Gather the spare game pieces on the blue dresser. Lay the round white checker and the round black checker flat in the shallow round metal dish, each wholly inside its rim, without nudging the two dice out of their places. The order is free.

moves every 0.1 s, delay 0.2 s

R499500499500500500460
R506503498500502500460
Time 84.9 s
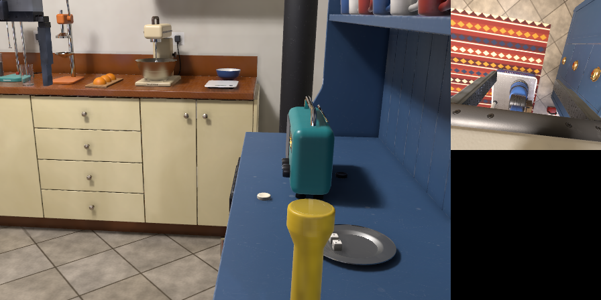C516 R387535498500600500600500492128

R517507496500506500460
R531513494500511500500
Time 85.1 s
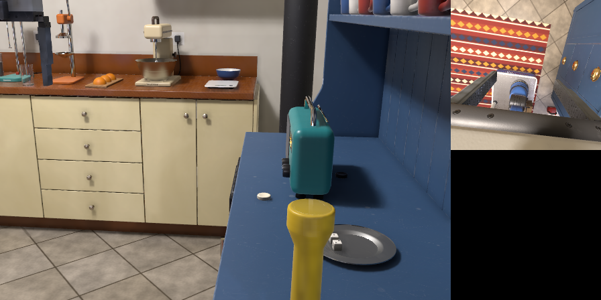C516 R387535498500600500600500492128

R544518493500515499460
R553522492500518499462
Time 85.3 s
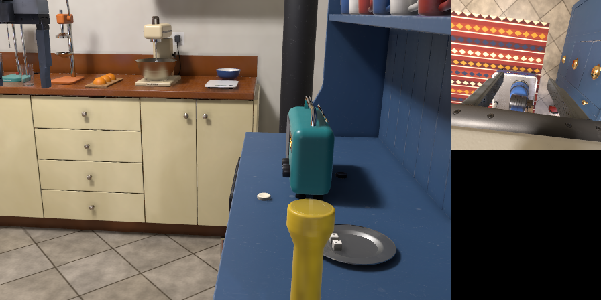C516 R391537497499600500599501486088

R556523491500519499500
R556523491500519498500
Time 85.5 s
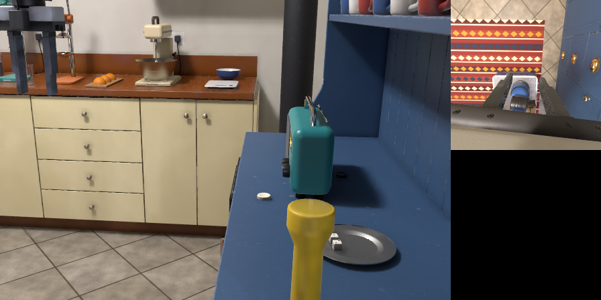C516 R401541496499600500597501475050

R556523491500519498500
R555522491500519498500
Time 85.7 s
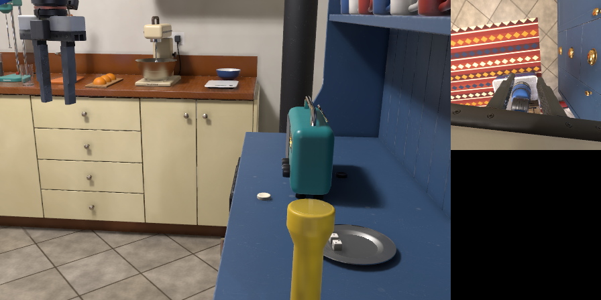C516 R412545495499600500593501463050

R556522491500520498500
R555522492500520498500
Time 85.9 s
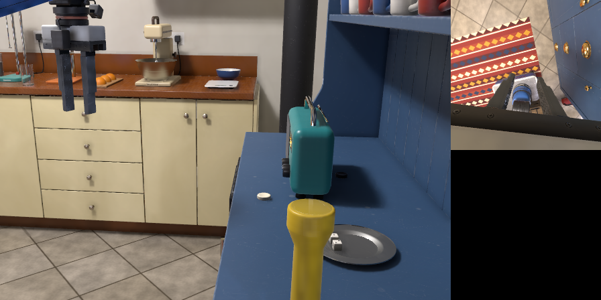C516 R420549493500600500589500454050

R555523491500519498500
R555523491500519498500
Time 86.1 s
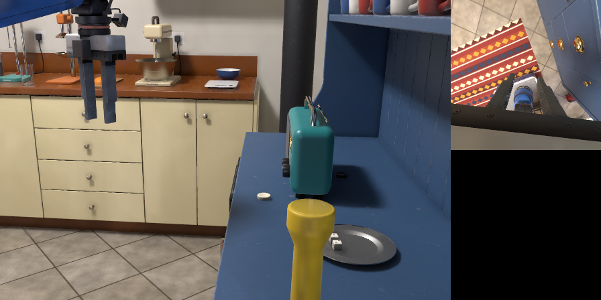C516 R435554492500600500579500439050

R556523491500519498500
R556523491500519498500
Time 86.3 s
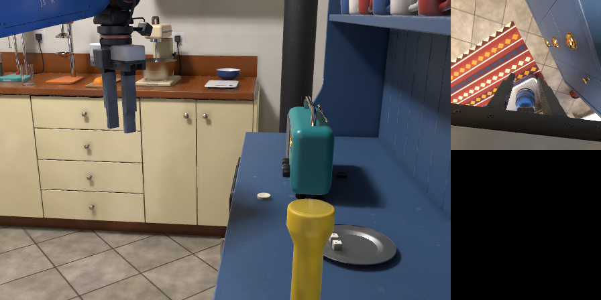C516 R446559490501600500571500430050

R556523492500519498500
R555523492500519497500
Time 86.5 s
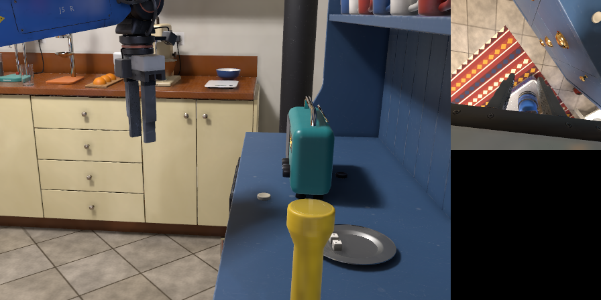C516 R457563489501600500561499421050

R555523492500519497500
R555522491500519497500
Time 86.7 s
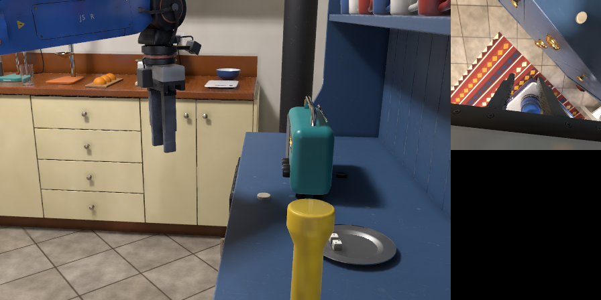C516 R468568487502600500550499413050

R556522491501520497500
R556523492501520497500
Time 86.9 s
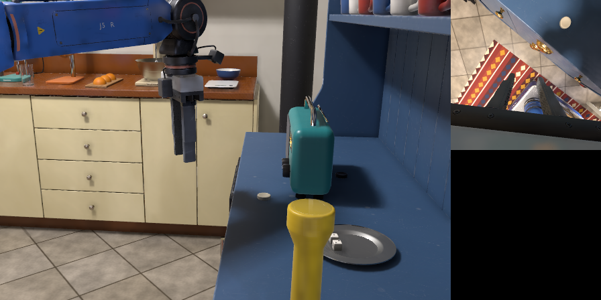C516 R476571486503600500541499409050

R555523492501519497500
R554523492500518497500
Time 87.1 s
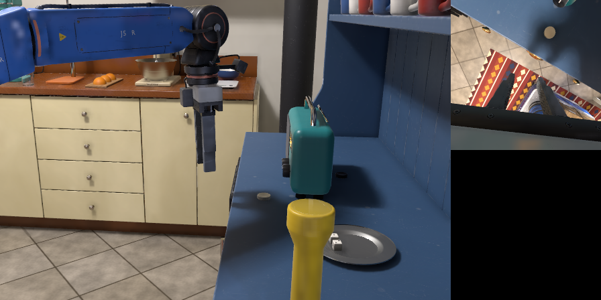C516 R491577484504600500525499403050

R552521492501518497500
R543518493501515497500
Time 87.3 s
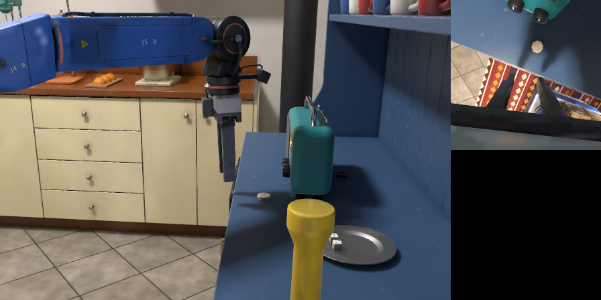C516 R502582483505600500512499401050

R532513494501511497500
R518507497500507498500
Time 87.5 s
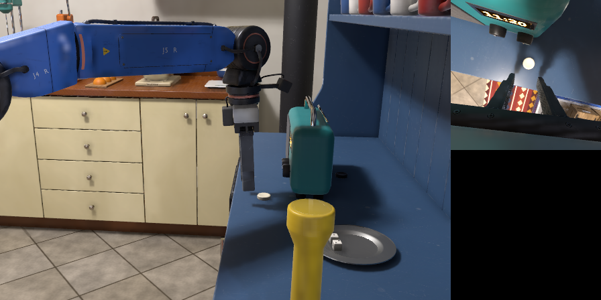C516 R512586482506600499499500400050

hold
R500500499
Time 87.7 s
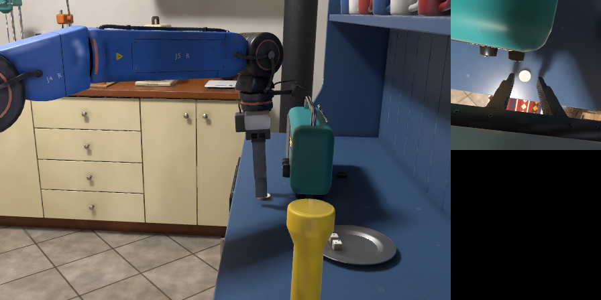C516 R518588481508600499493500400050

hold
hold
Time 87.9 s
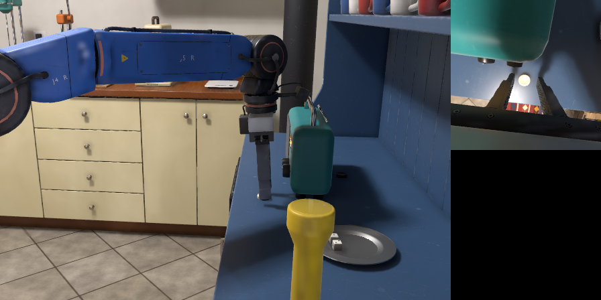C516 R519589481508600499491500400050

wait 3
R497499499
hold
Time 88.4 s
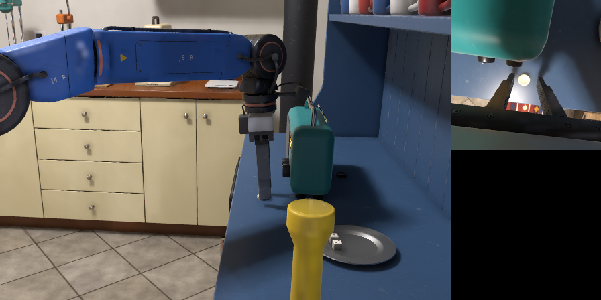C516 R519589481508600499491500400050

hold
hold
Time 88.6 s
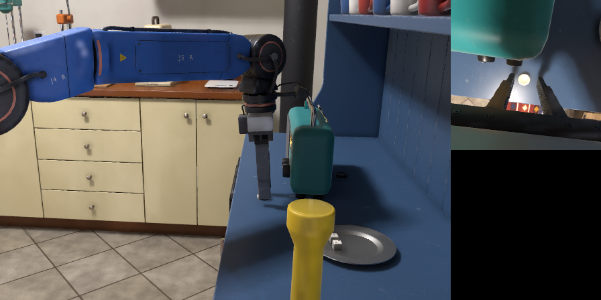C516 R519588481508600499491500400050

R499504501501500501500
R498508503501499502500
R498508502
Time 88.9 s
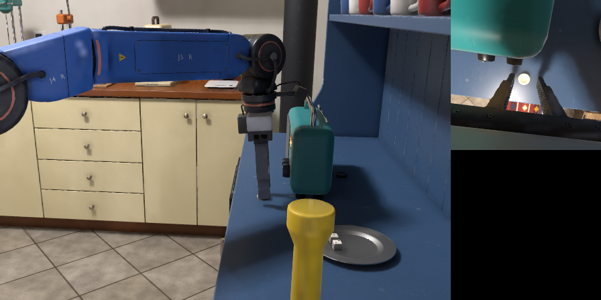C516 R519588481508600499491500400050

R498505501500500502460
R499502499500500501460
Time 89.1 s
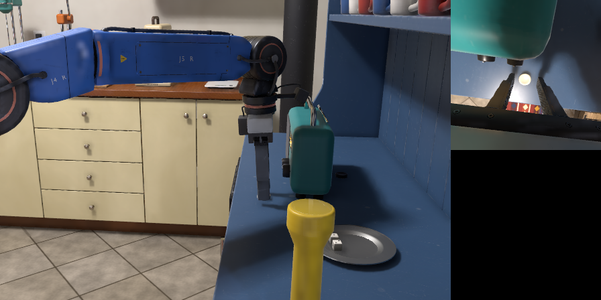C516 R519590482507600500491500400050

R500502499500500500460
R499501499
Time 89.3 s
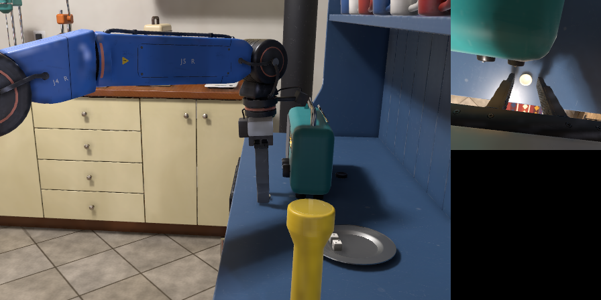C516 R518591482506600500492500400050

R499501500500500500472
hold
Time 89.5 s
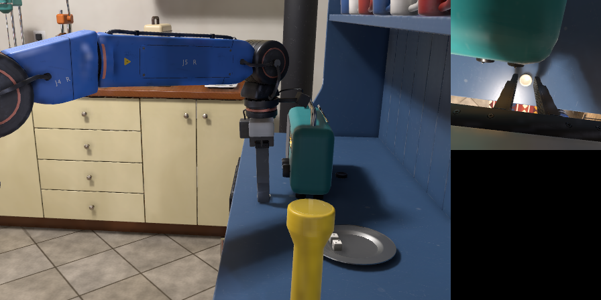C516 R518591482506600500492500400028

hold
hold
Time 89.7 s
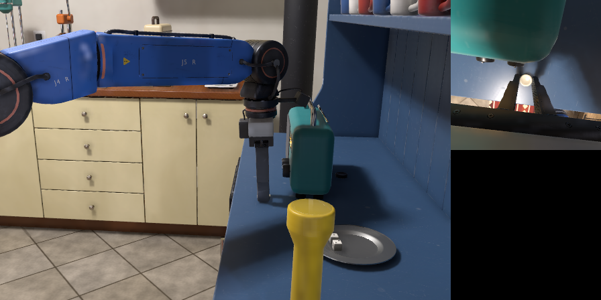C516 R518591482506600500492500400027

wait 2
R499493499
R499486498
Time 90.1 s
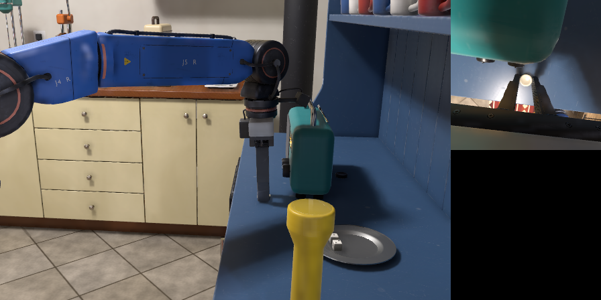C516 R518591482505600499492500400027

R500483490
R502485479
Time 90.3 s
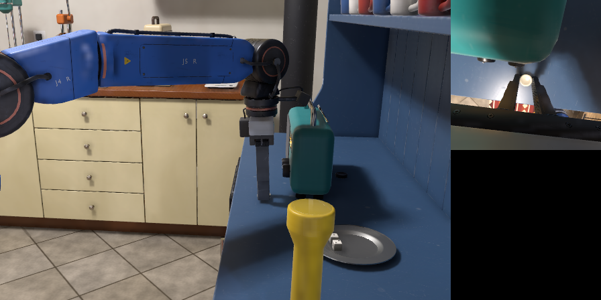C516 R518590482505600499492500400027

R506484465501500499500
R511483456
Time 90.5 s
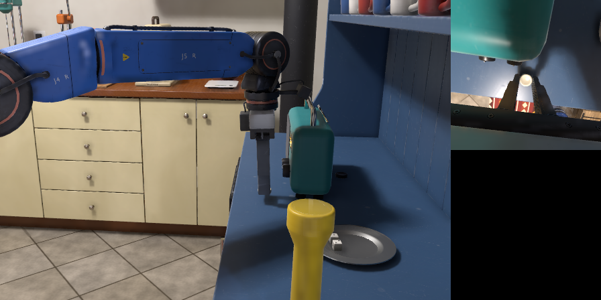C516 R519587480505600500492500400027

R518485452
R525490453499500501500
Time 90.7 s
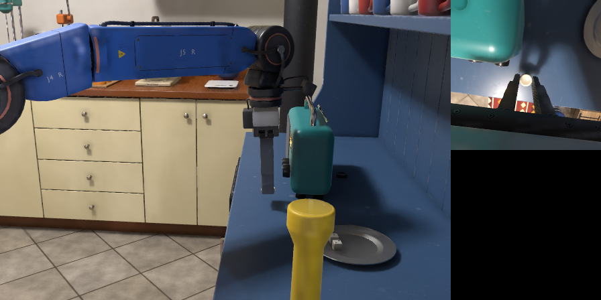C516 R520583472506600501492501400027

R530496454
R533500456499500501500
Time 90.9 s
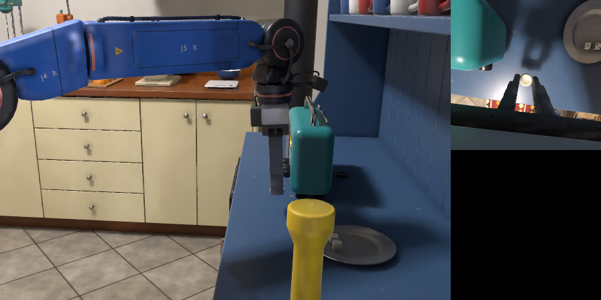C516 R525581463506600501492502400027

R533503457
R533505457499501501500
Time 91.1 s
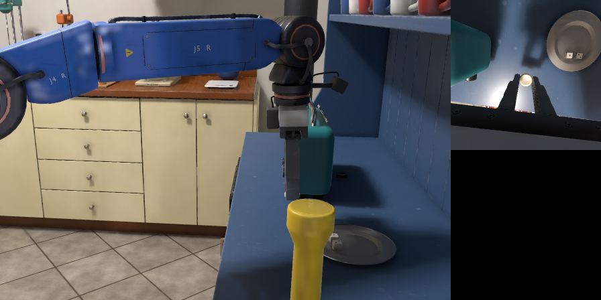C516 R531580454505600501492501400027

R531507458
R529508461
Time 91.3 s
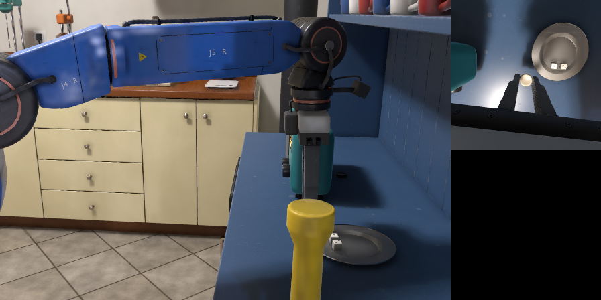C516 R538581446504600501492501400027

R523507470
R516506479
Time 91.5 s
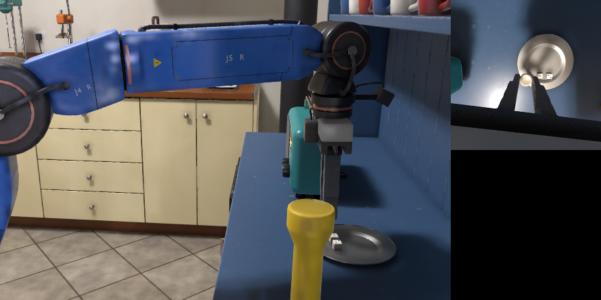C516 R545582438503600500491500400027

R507504489
hold
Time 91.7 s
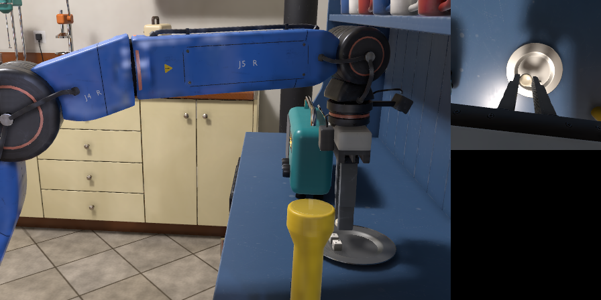C516 R549584432503600500491500400027

R499500499
hold
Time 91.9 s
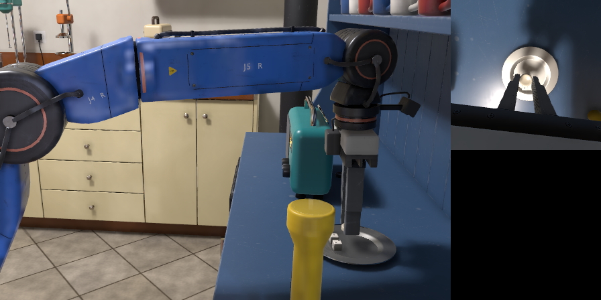C516 R551584431503600500491500400027

hold
R500506500
R500512500500500501500
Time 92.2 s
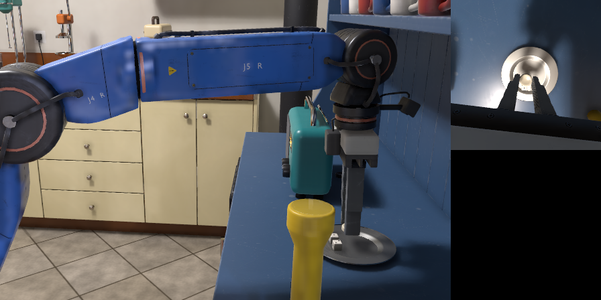C516 R551584430504600500491500400027

R500514499501500502500
R499512499501500502500
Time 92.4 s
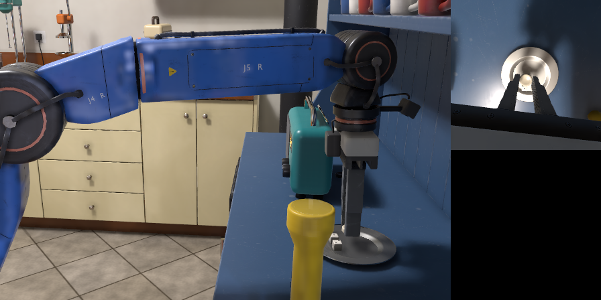C516 R551586431504600500491500400027

R499509499501500502500
R499506500500500502510
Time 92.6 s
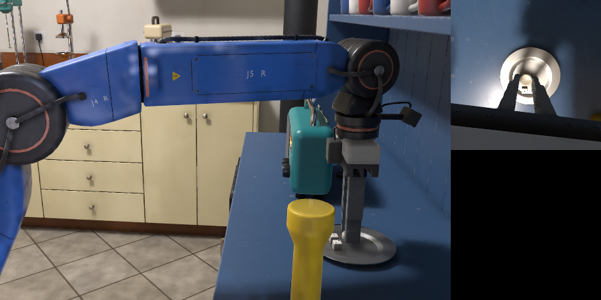C516 R551588430502600500491500400027

R499502499500500501507
hold
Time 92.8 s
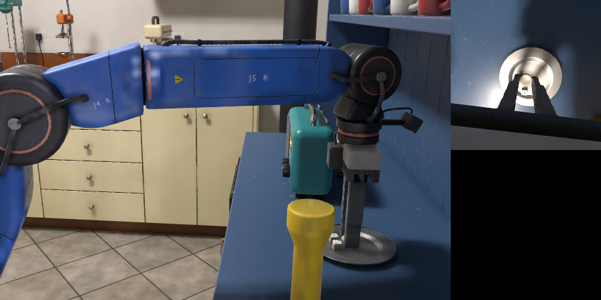C516 R551590431501600500491501400027

hold
hold
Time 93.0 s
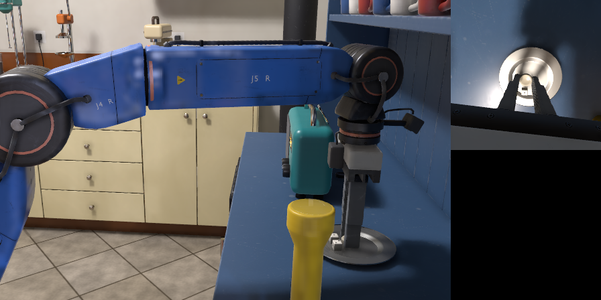C516 R551590431500600500491500400037

hold
hold
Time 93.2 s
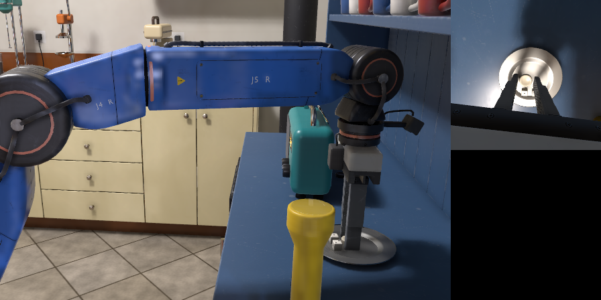C516 R551591431500600500491500400034

hold
hold
hold
R500500499
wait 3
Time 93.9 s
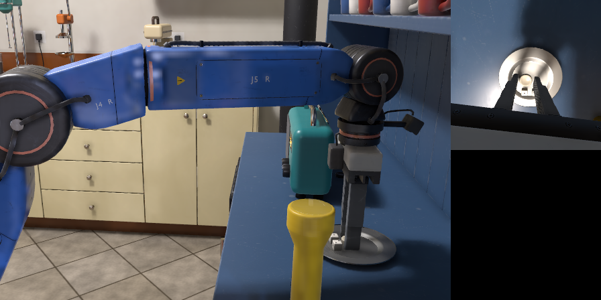C516 R551591431500600500491500400034

R499493499500500499500
R499486499500500498500
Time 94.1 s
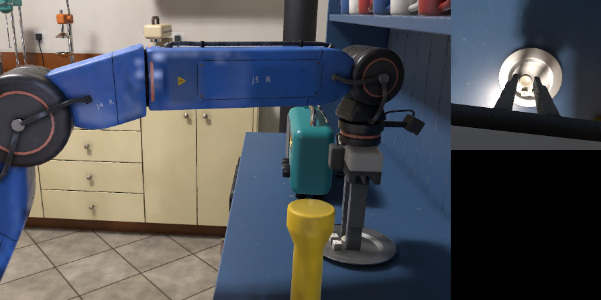C516 R551591431500600500491500400034

R499484499500500497500
R499488501500500497508
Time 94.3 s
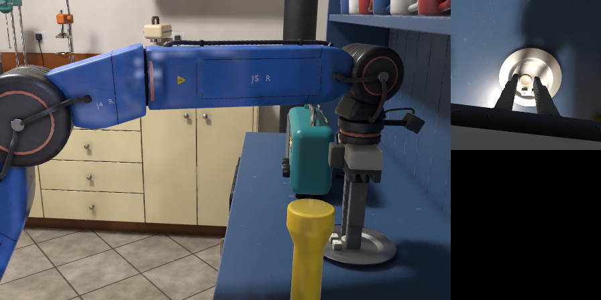C516 R551589430501600500491500400034

R497491508502503497500
R495491517504507498500
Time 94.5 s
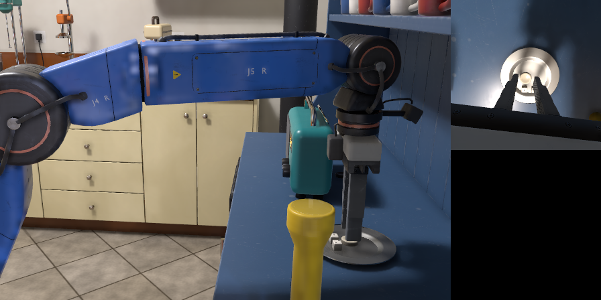C516 R551586430503600500491500400034

R493490529508511498500
R494489538511515498500
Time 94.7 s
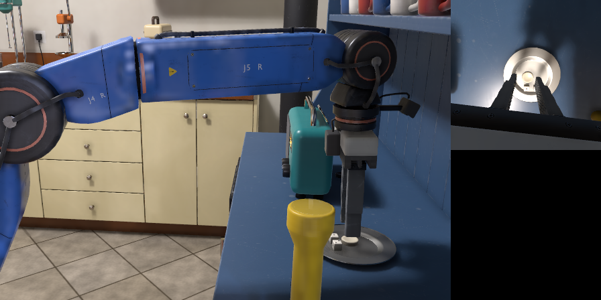C516 R551584433505600502489502401042

R498492542512517499500
R503497542513516501500
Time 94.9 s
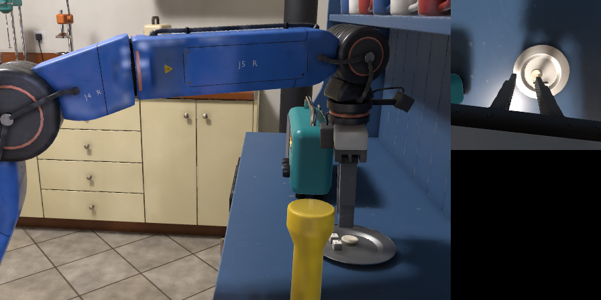C516 R549582439506600507481508402042

R510504541513515504500
R515506538513515506500
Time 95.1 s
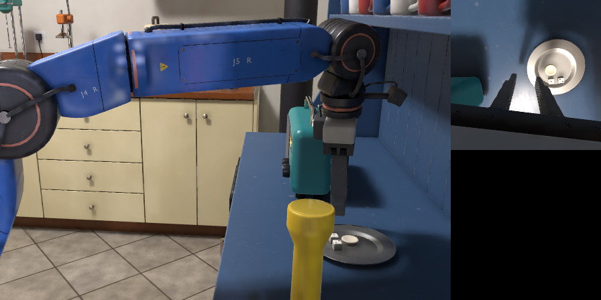C516 R549581448508599514469516406042

R521509535513515508500
R524508533513514509500
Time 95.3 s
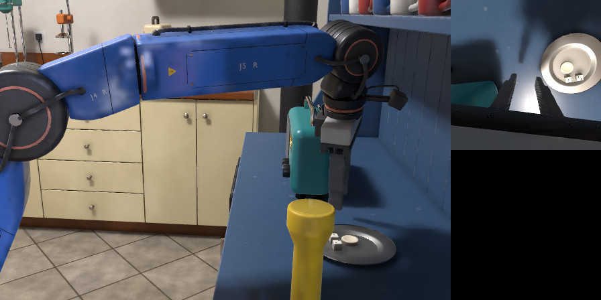C516 R552581456506597522459522412042

R527504534512513510500
R527500536511513512500
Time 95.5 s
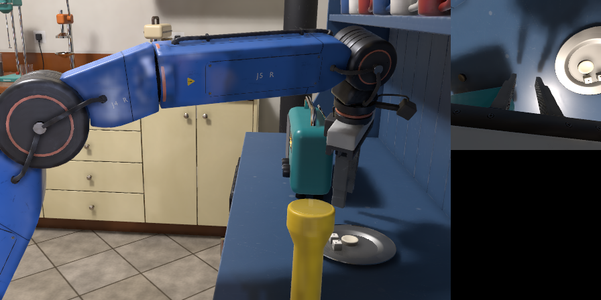C516 R556583463503596529448527419042

R525497539510513513500
R522497542510512514500
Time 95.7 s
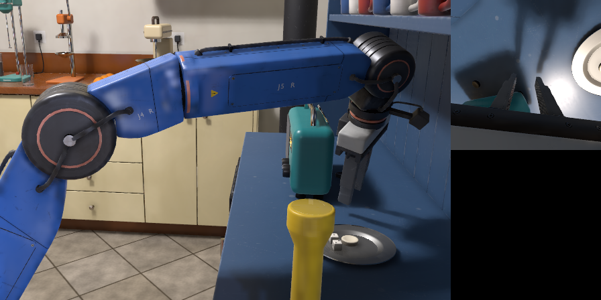C516 R562584470499593536439528426042

R517498546509512514500
R512499548508512514500
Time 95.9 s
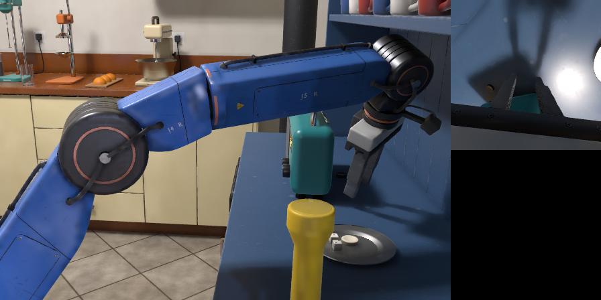C516 R567583478494590542430526433042

R506500551507512515500
R502501552507512516500
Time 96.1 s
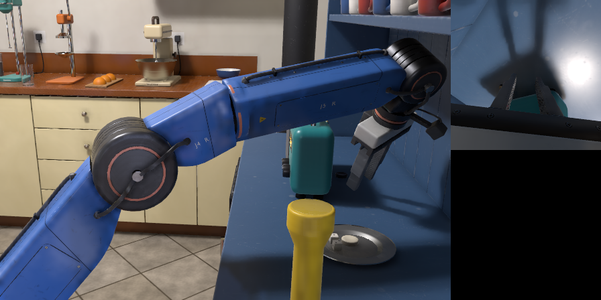C516 R570583488489587548422522441042

R497505552506511516500
R491506550506510514500
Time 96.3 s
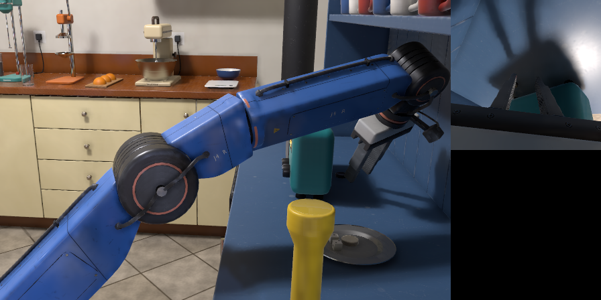C516 R571583498484584552416516449042

R490507540504508511500
R490504528503506508500
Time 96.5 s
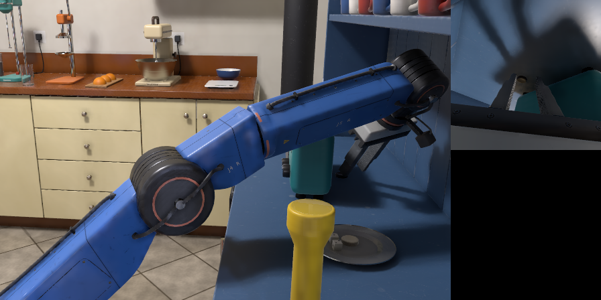C516 R570584508479580556411508455042

R494503514
hold
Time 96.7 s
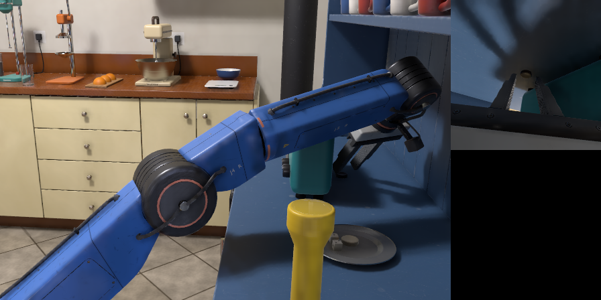C516 R569585516476577559408502461042

hold
hold
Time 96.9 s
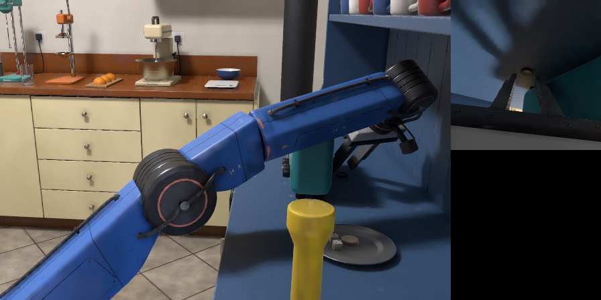C516 R568586518475576560407500462042

R498504500
R497509501
R497509501
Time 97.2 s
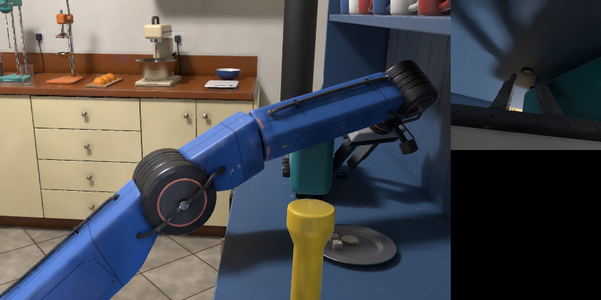C516 R568586519475576560408500462042

R498506500
hold
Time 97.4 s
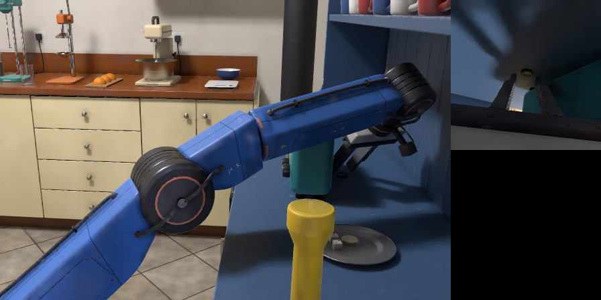C516 R567588519475576561408501462042

R499501499
hold
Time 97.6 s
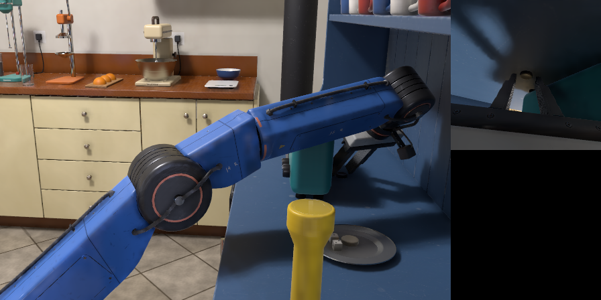C516 R567589519475576561408500462042

R499500499500501500460
R499500499500501500460
R499500499500500500460
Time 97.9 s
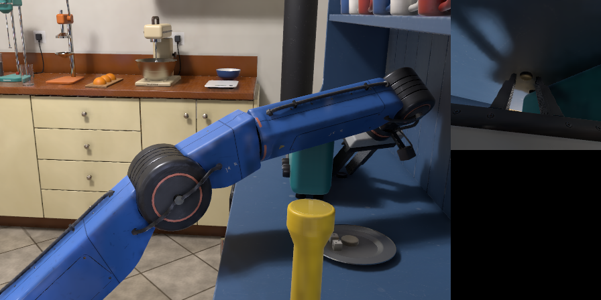C516 R567589519475576561408501462042

hold
R499500499500500500490
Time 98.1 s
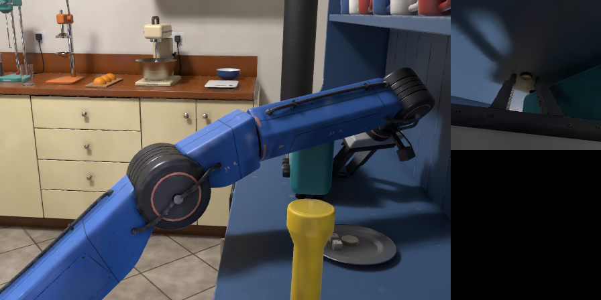C516 R567590519476576561407500463042

R499500499500500500490
R498500500500500500490
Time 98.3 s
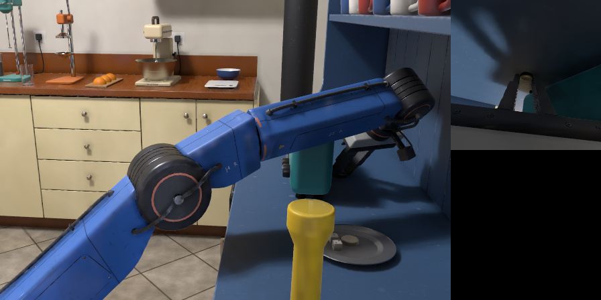C516 R567590519476576561407500462027

hold
hold
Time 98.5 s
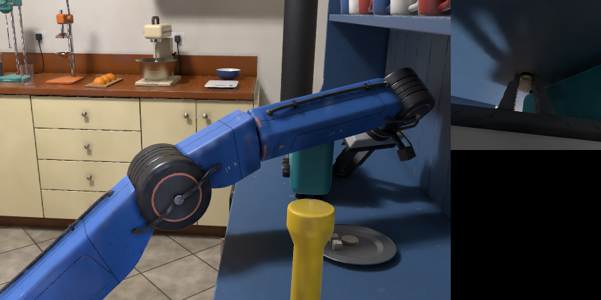C516 R567590519476576561407500462027

R499500499
hold
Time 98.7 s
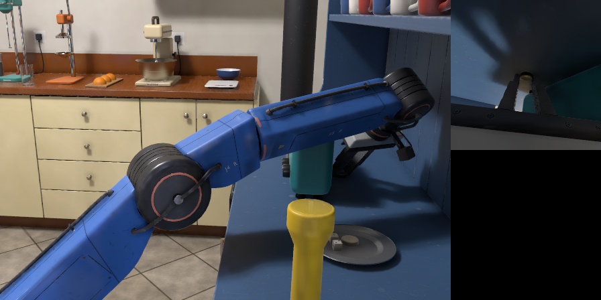C516 R567590519476576561407500462027

hold
R499500499
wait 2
R500494497
R501488494
R502486486
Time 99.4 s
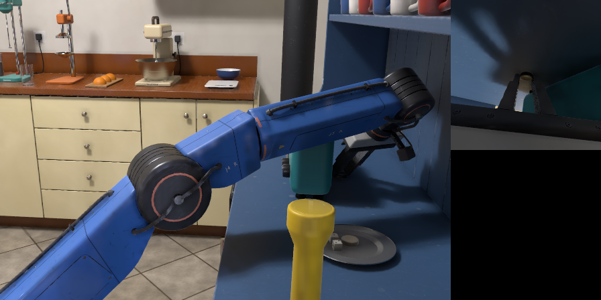C516 R567590519476576561407500462027

R502489477
R502489463500499500500
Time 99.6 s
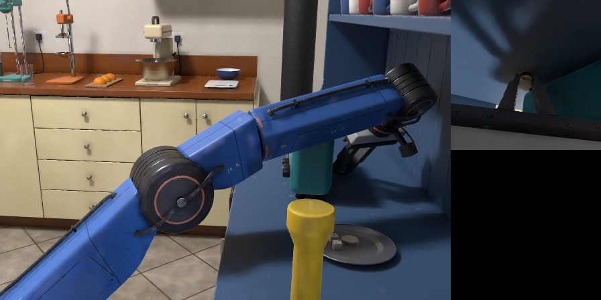C516 R568587518476576560407500462027

R501489453
R499490447500499499500
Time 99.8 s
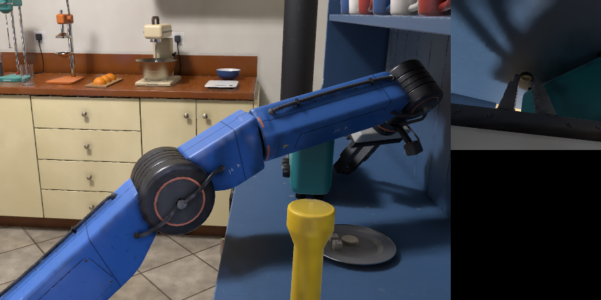C516 R568585514476576561407500462027

R497491445500499499500
R495494445499498499500
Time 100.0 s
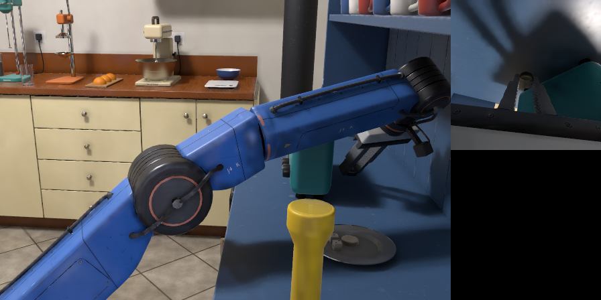C516 R569583503475576560408500462027

R493496446499498499500
R489497446499497499500
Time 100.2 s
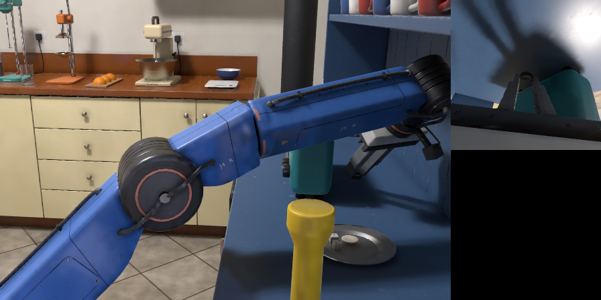C516 R569581492476576561408501461027

R488497446499497500500
R487497446499496500500
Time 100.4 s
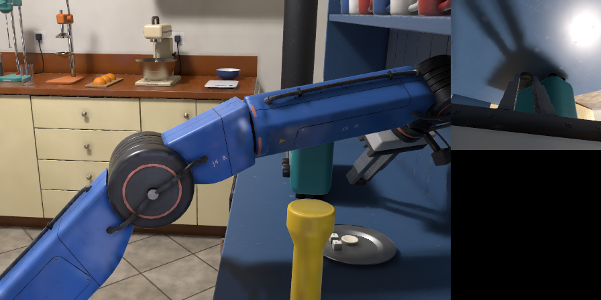C516 R568581481475576560408502460027

R486497447499496500500
R484496446499496500500
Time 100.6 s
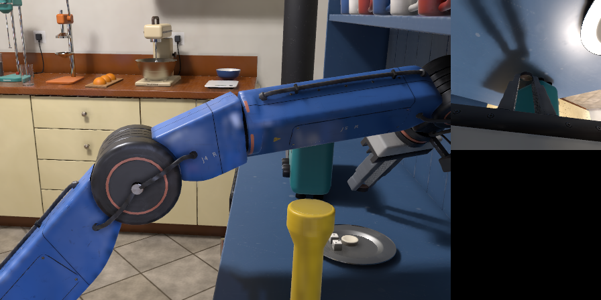C516 R565580471474576559409502458027

R484498447499495501500
R485500447500495501500
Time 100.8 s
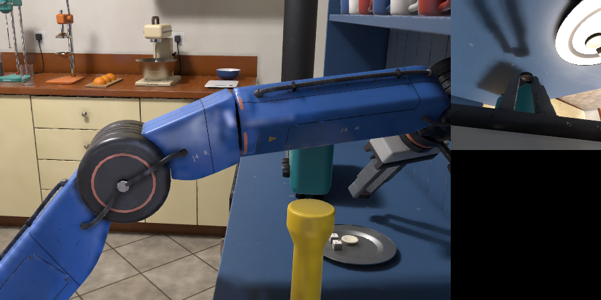C516 R563579460473576558411502455027

R486503448500495501500
R486505449500495501500
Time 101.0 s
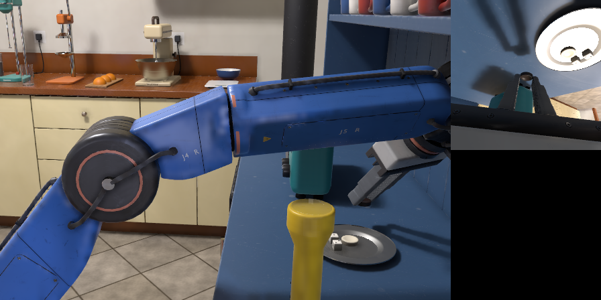C516 R560579450470576557412501452027

R487508453499495501500
R490509463500496501500
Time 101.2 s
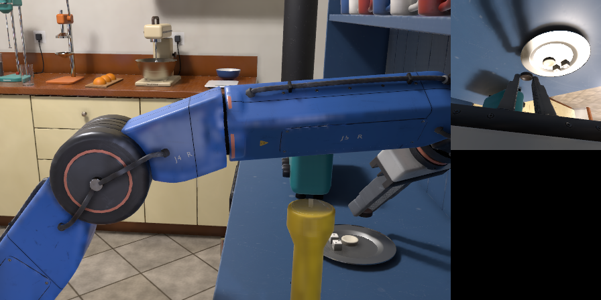C516 R557580439468576557413501450027

R493507474500497500500
R496504486
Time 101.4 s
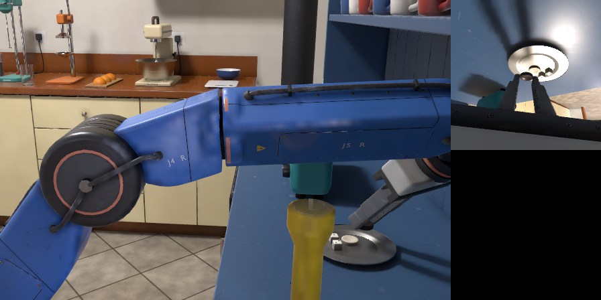C516 R555582430466576556415501447027

hold
R499500499
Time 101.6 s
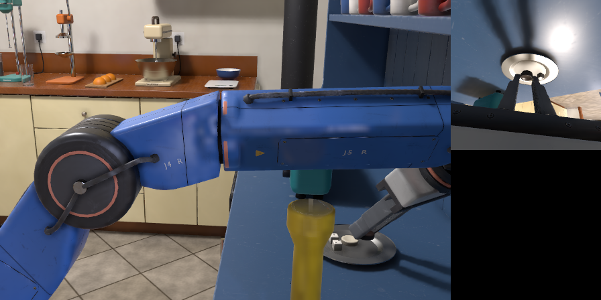C516 R554583426465575555416501446027

hold
hold
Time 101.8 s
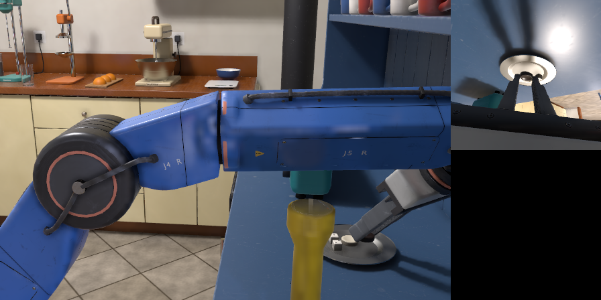C516 R554583425465576555416501446027

R499505499
R499510499
R499512499
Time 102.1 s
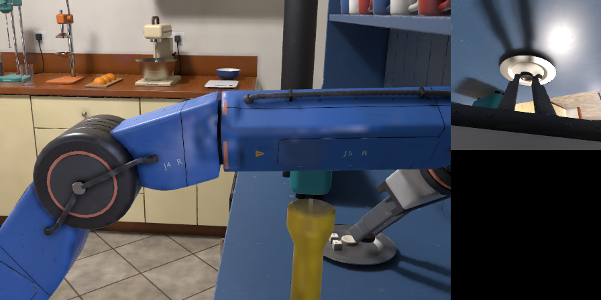C516 R554583425465576555416501446027

R499511499
R499508499
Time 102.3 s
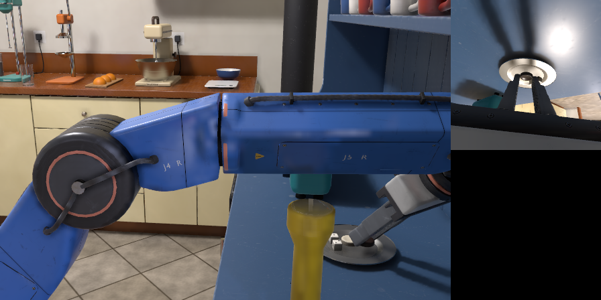C516 R554586425465576555416501445027

R499505499500500500510
R499502499500500500507
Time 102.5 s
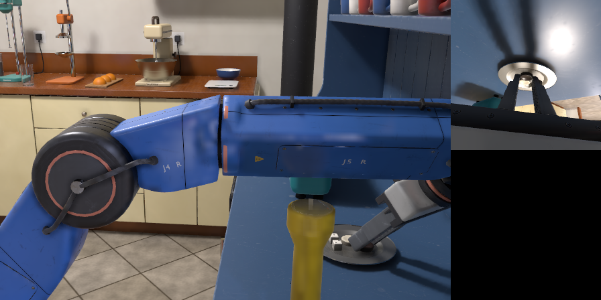C516 R554587425465576555416501446027

hold
hold
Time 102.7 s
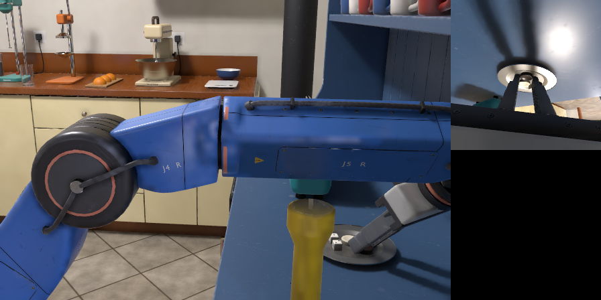C516 R554588425465576555416501446027

hold
hold
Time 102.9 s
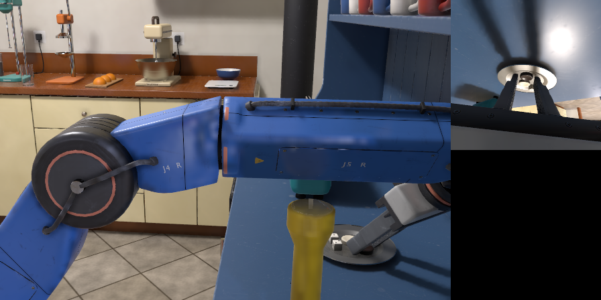C516 R554589425465576555416501446037

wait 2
R499493499
R499487499
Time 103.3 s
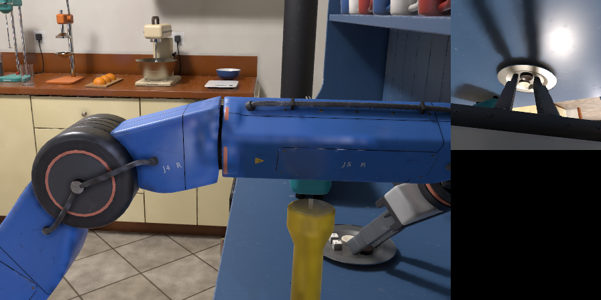C516 R554589425465576555416501446034

R499483499499501499500
R498484500499502498540
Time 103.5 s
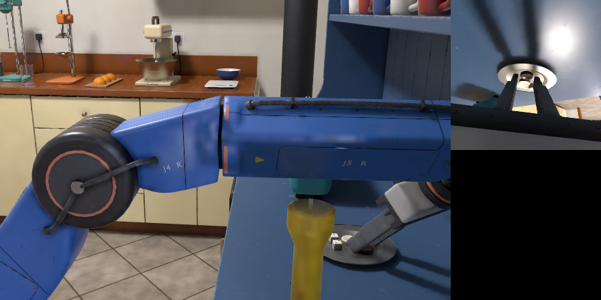C516 R554587425465576555416501446034

R490486501499502497540
R480489502500502497540
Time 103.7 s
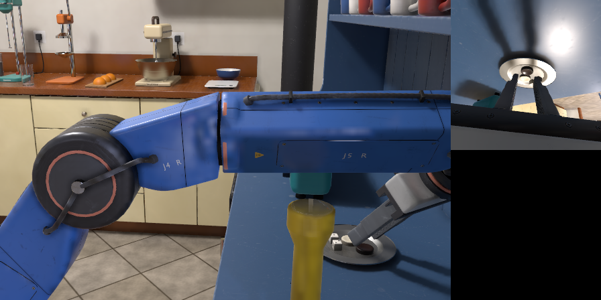C516 R554584425466576555416501446034

R468489503500502497540
R459488504501502496540
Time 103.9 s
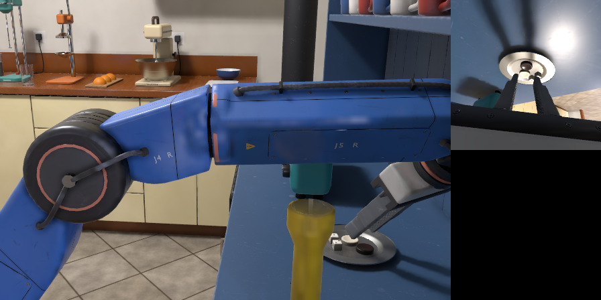C516 R552581425468577555415502447034

R455485504500503495540
R454484504500503495540
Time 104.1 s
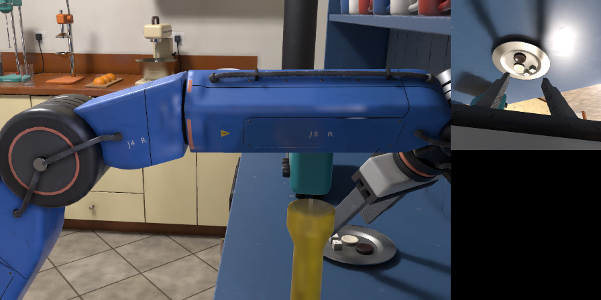C516 R548580426470577555414503448073

R457483503499503495540
R460483502499503496540
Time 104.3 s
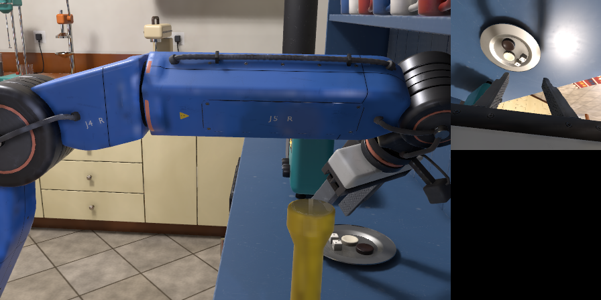C516 R537576427474578556413507451074

R468486501499502497527
R478490500500501498500
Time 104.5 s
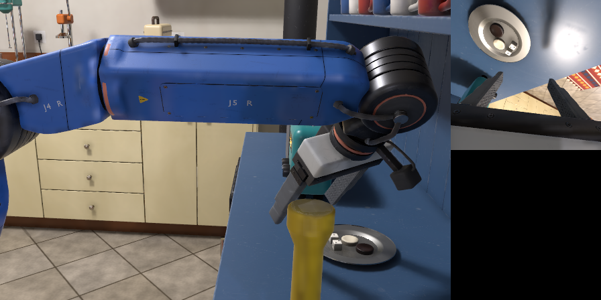C516 R528573428478579557413510452114

R489495499
hold
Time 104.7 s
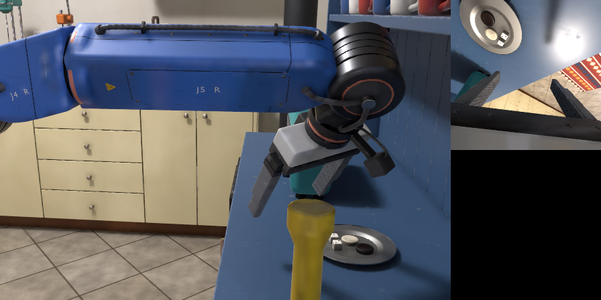C516 R522570428481580557412512454114

hold
hold
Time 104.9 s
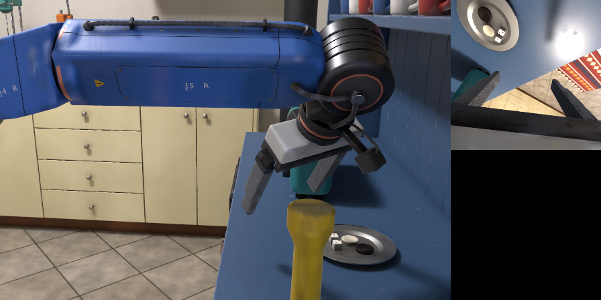C516 R521569428481580557412512454128

hold
hold
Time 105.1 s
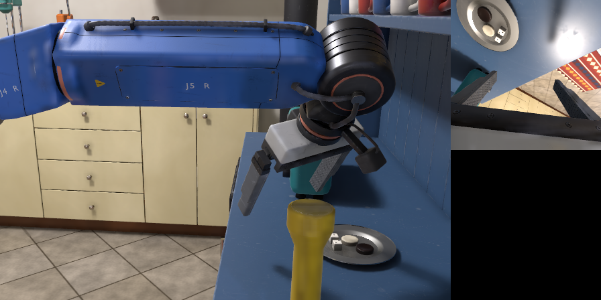C516 R521569428481580557412512454128

R499500499
hold
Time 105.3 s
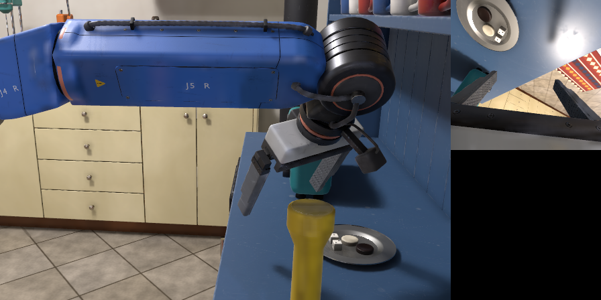C516 R521569428481580557412512454128

hold
hold
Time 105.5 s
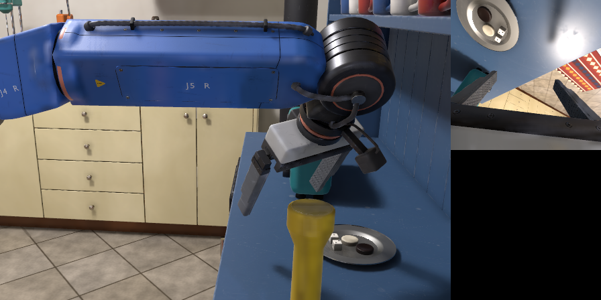C516 R521569428481580557412512454128

hold
hold
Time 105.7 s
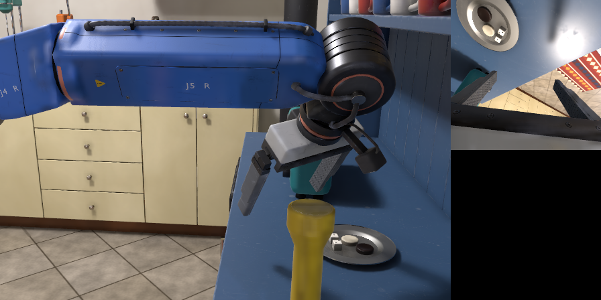C516 R521569428481580557412512454128

done
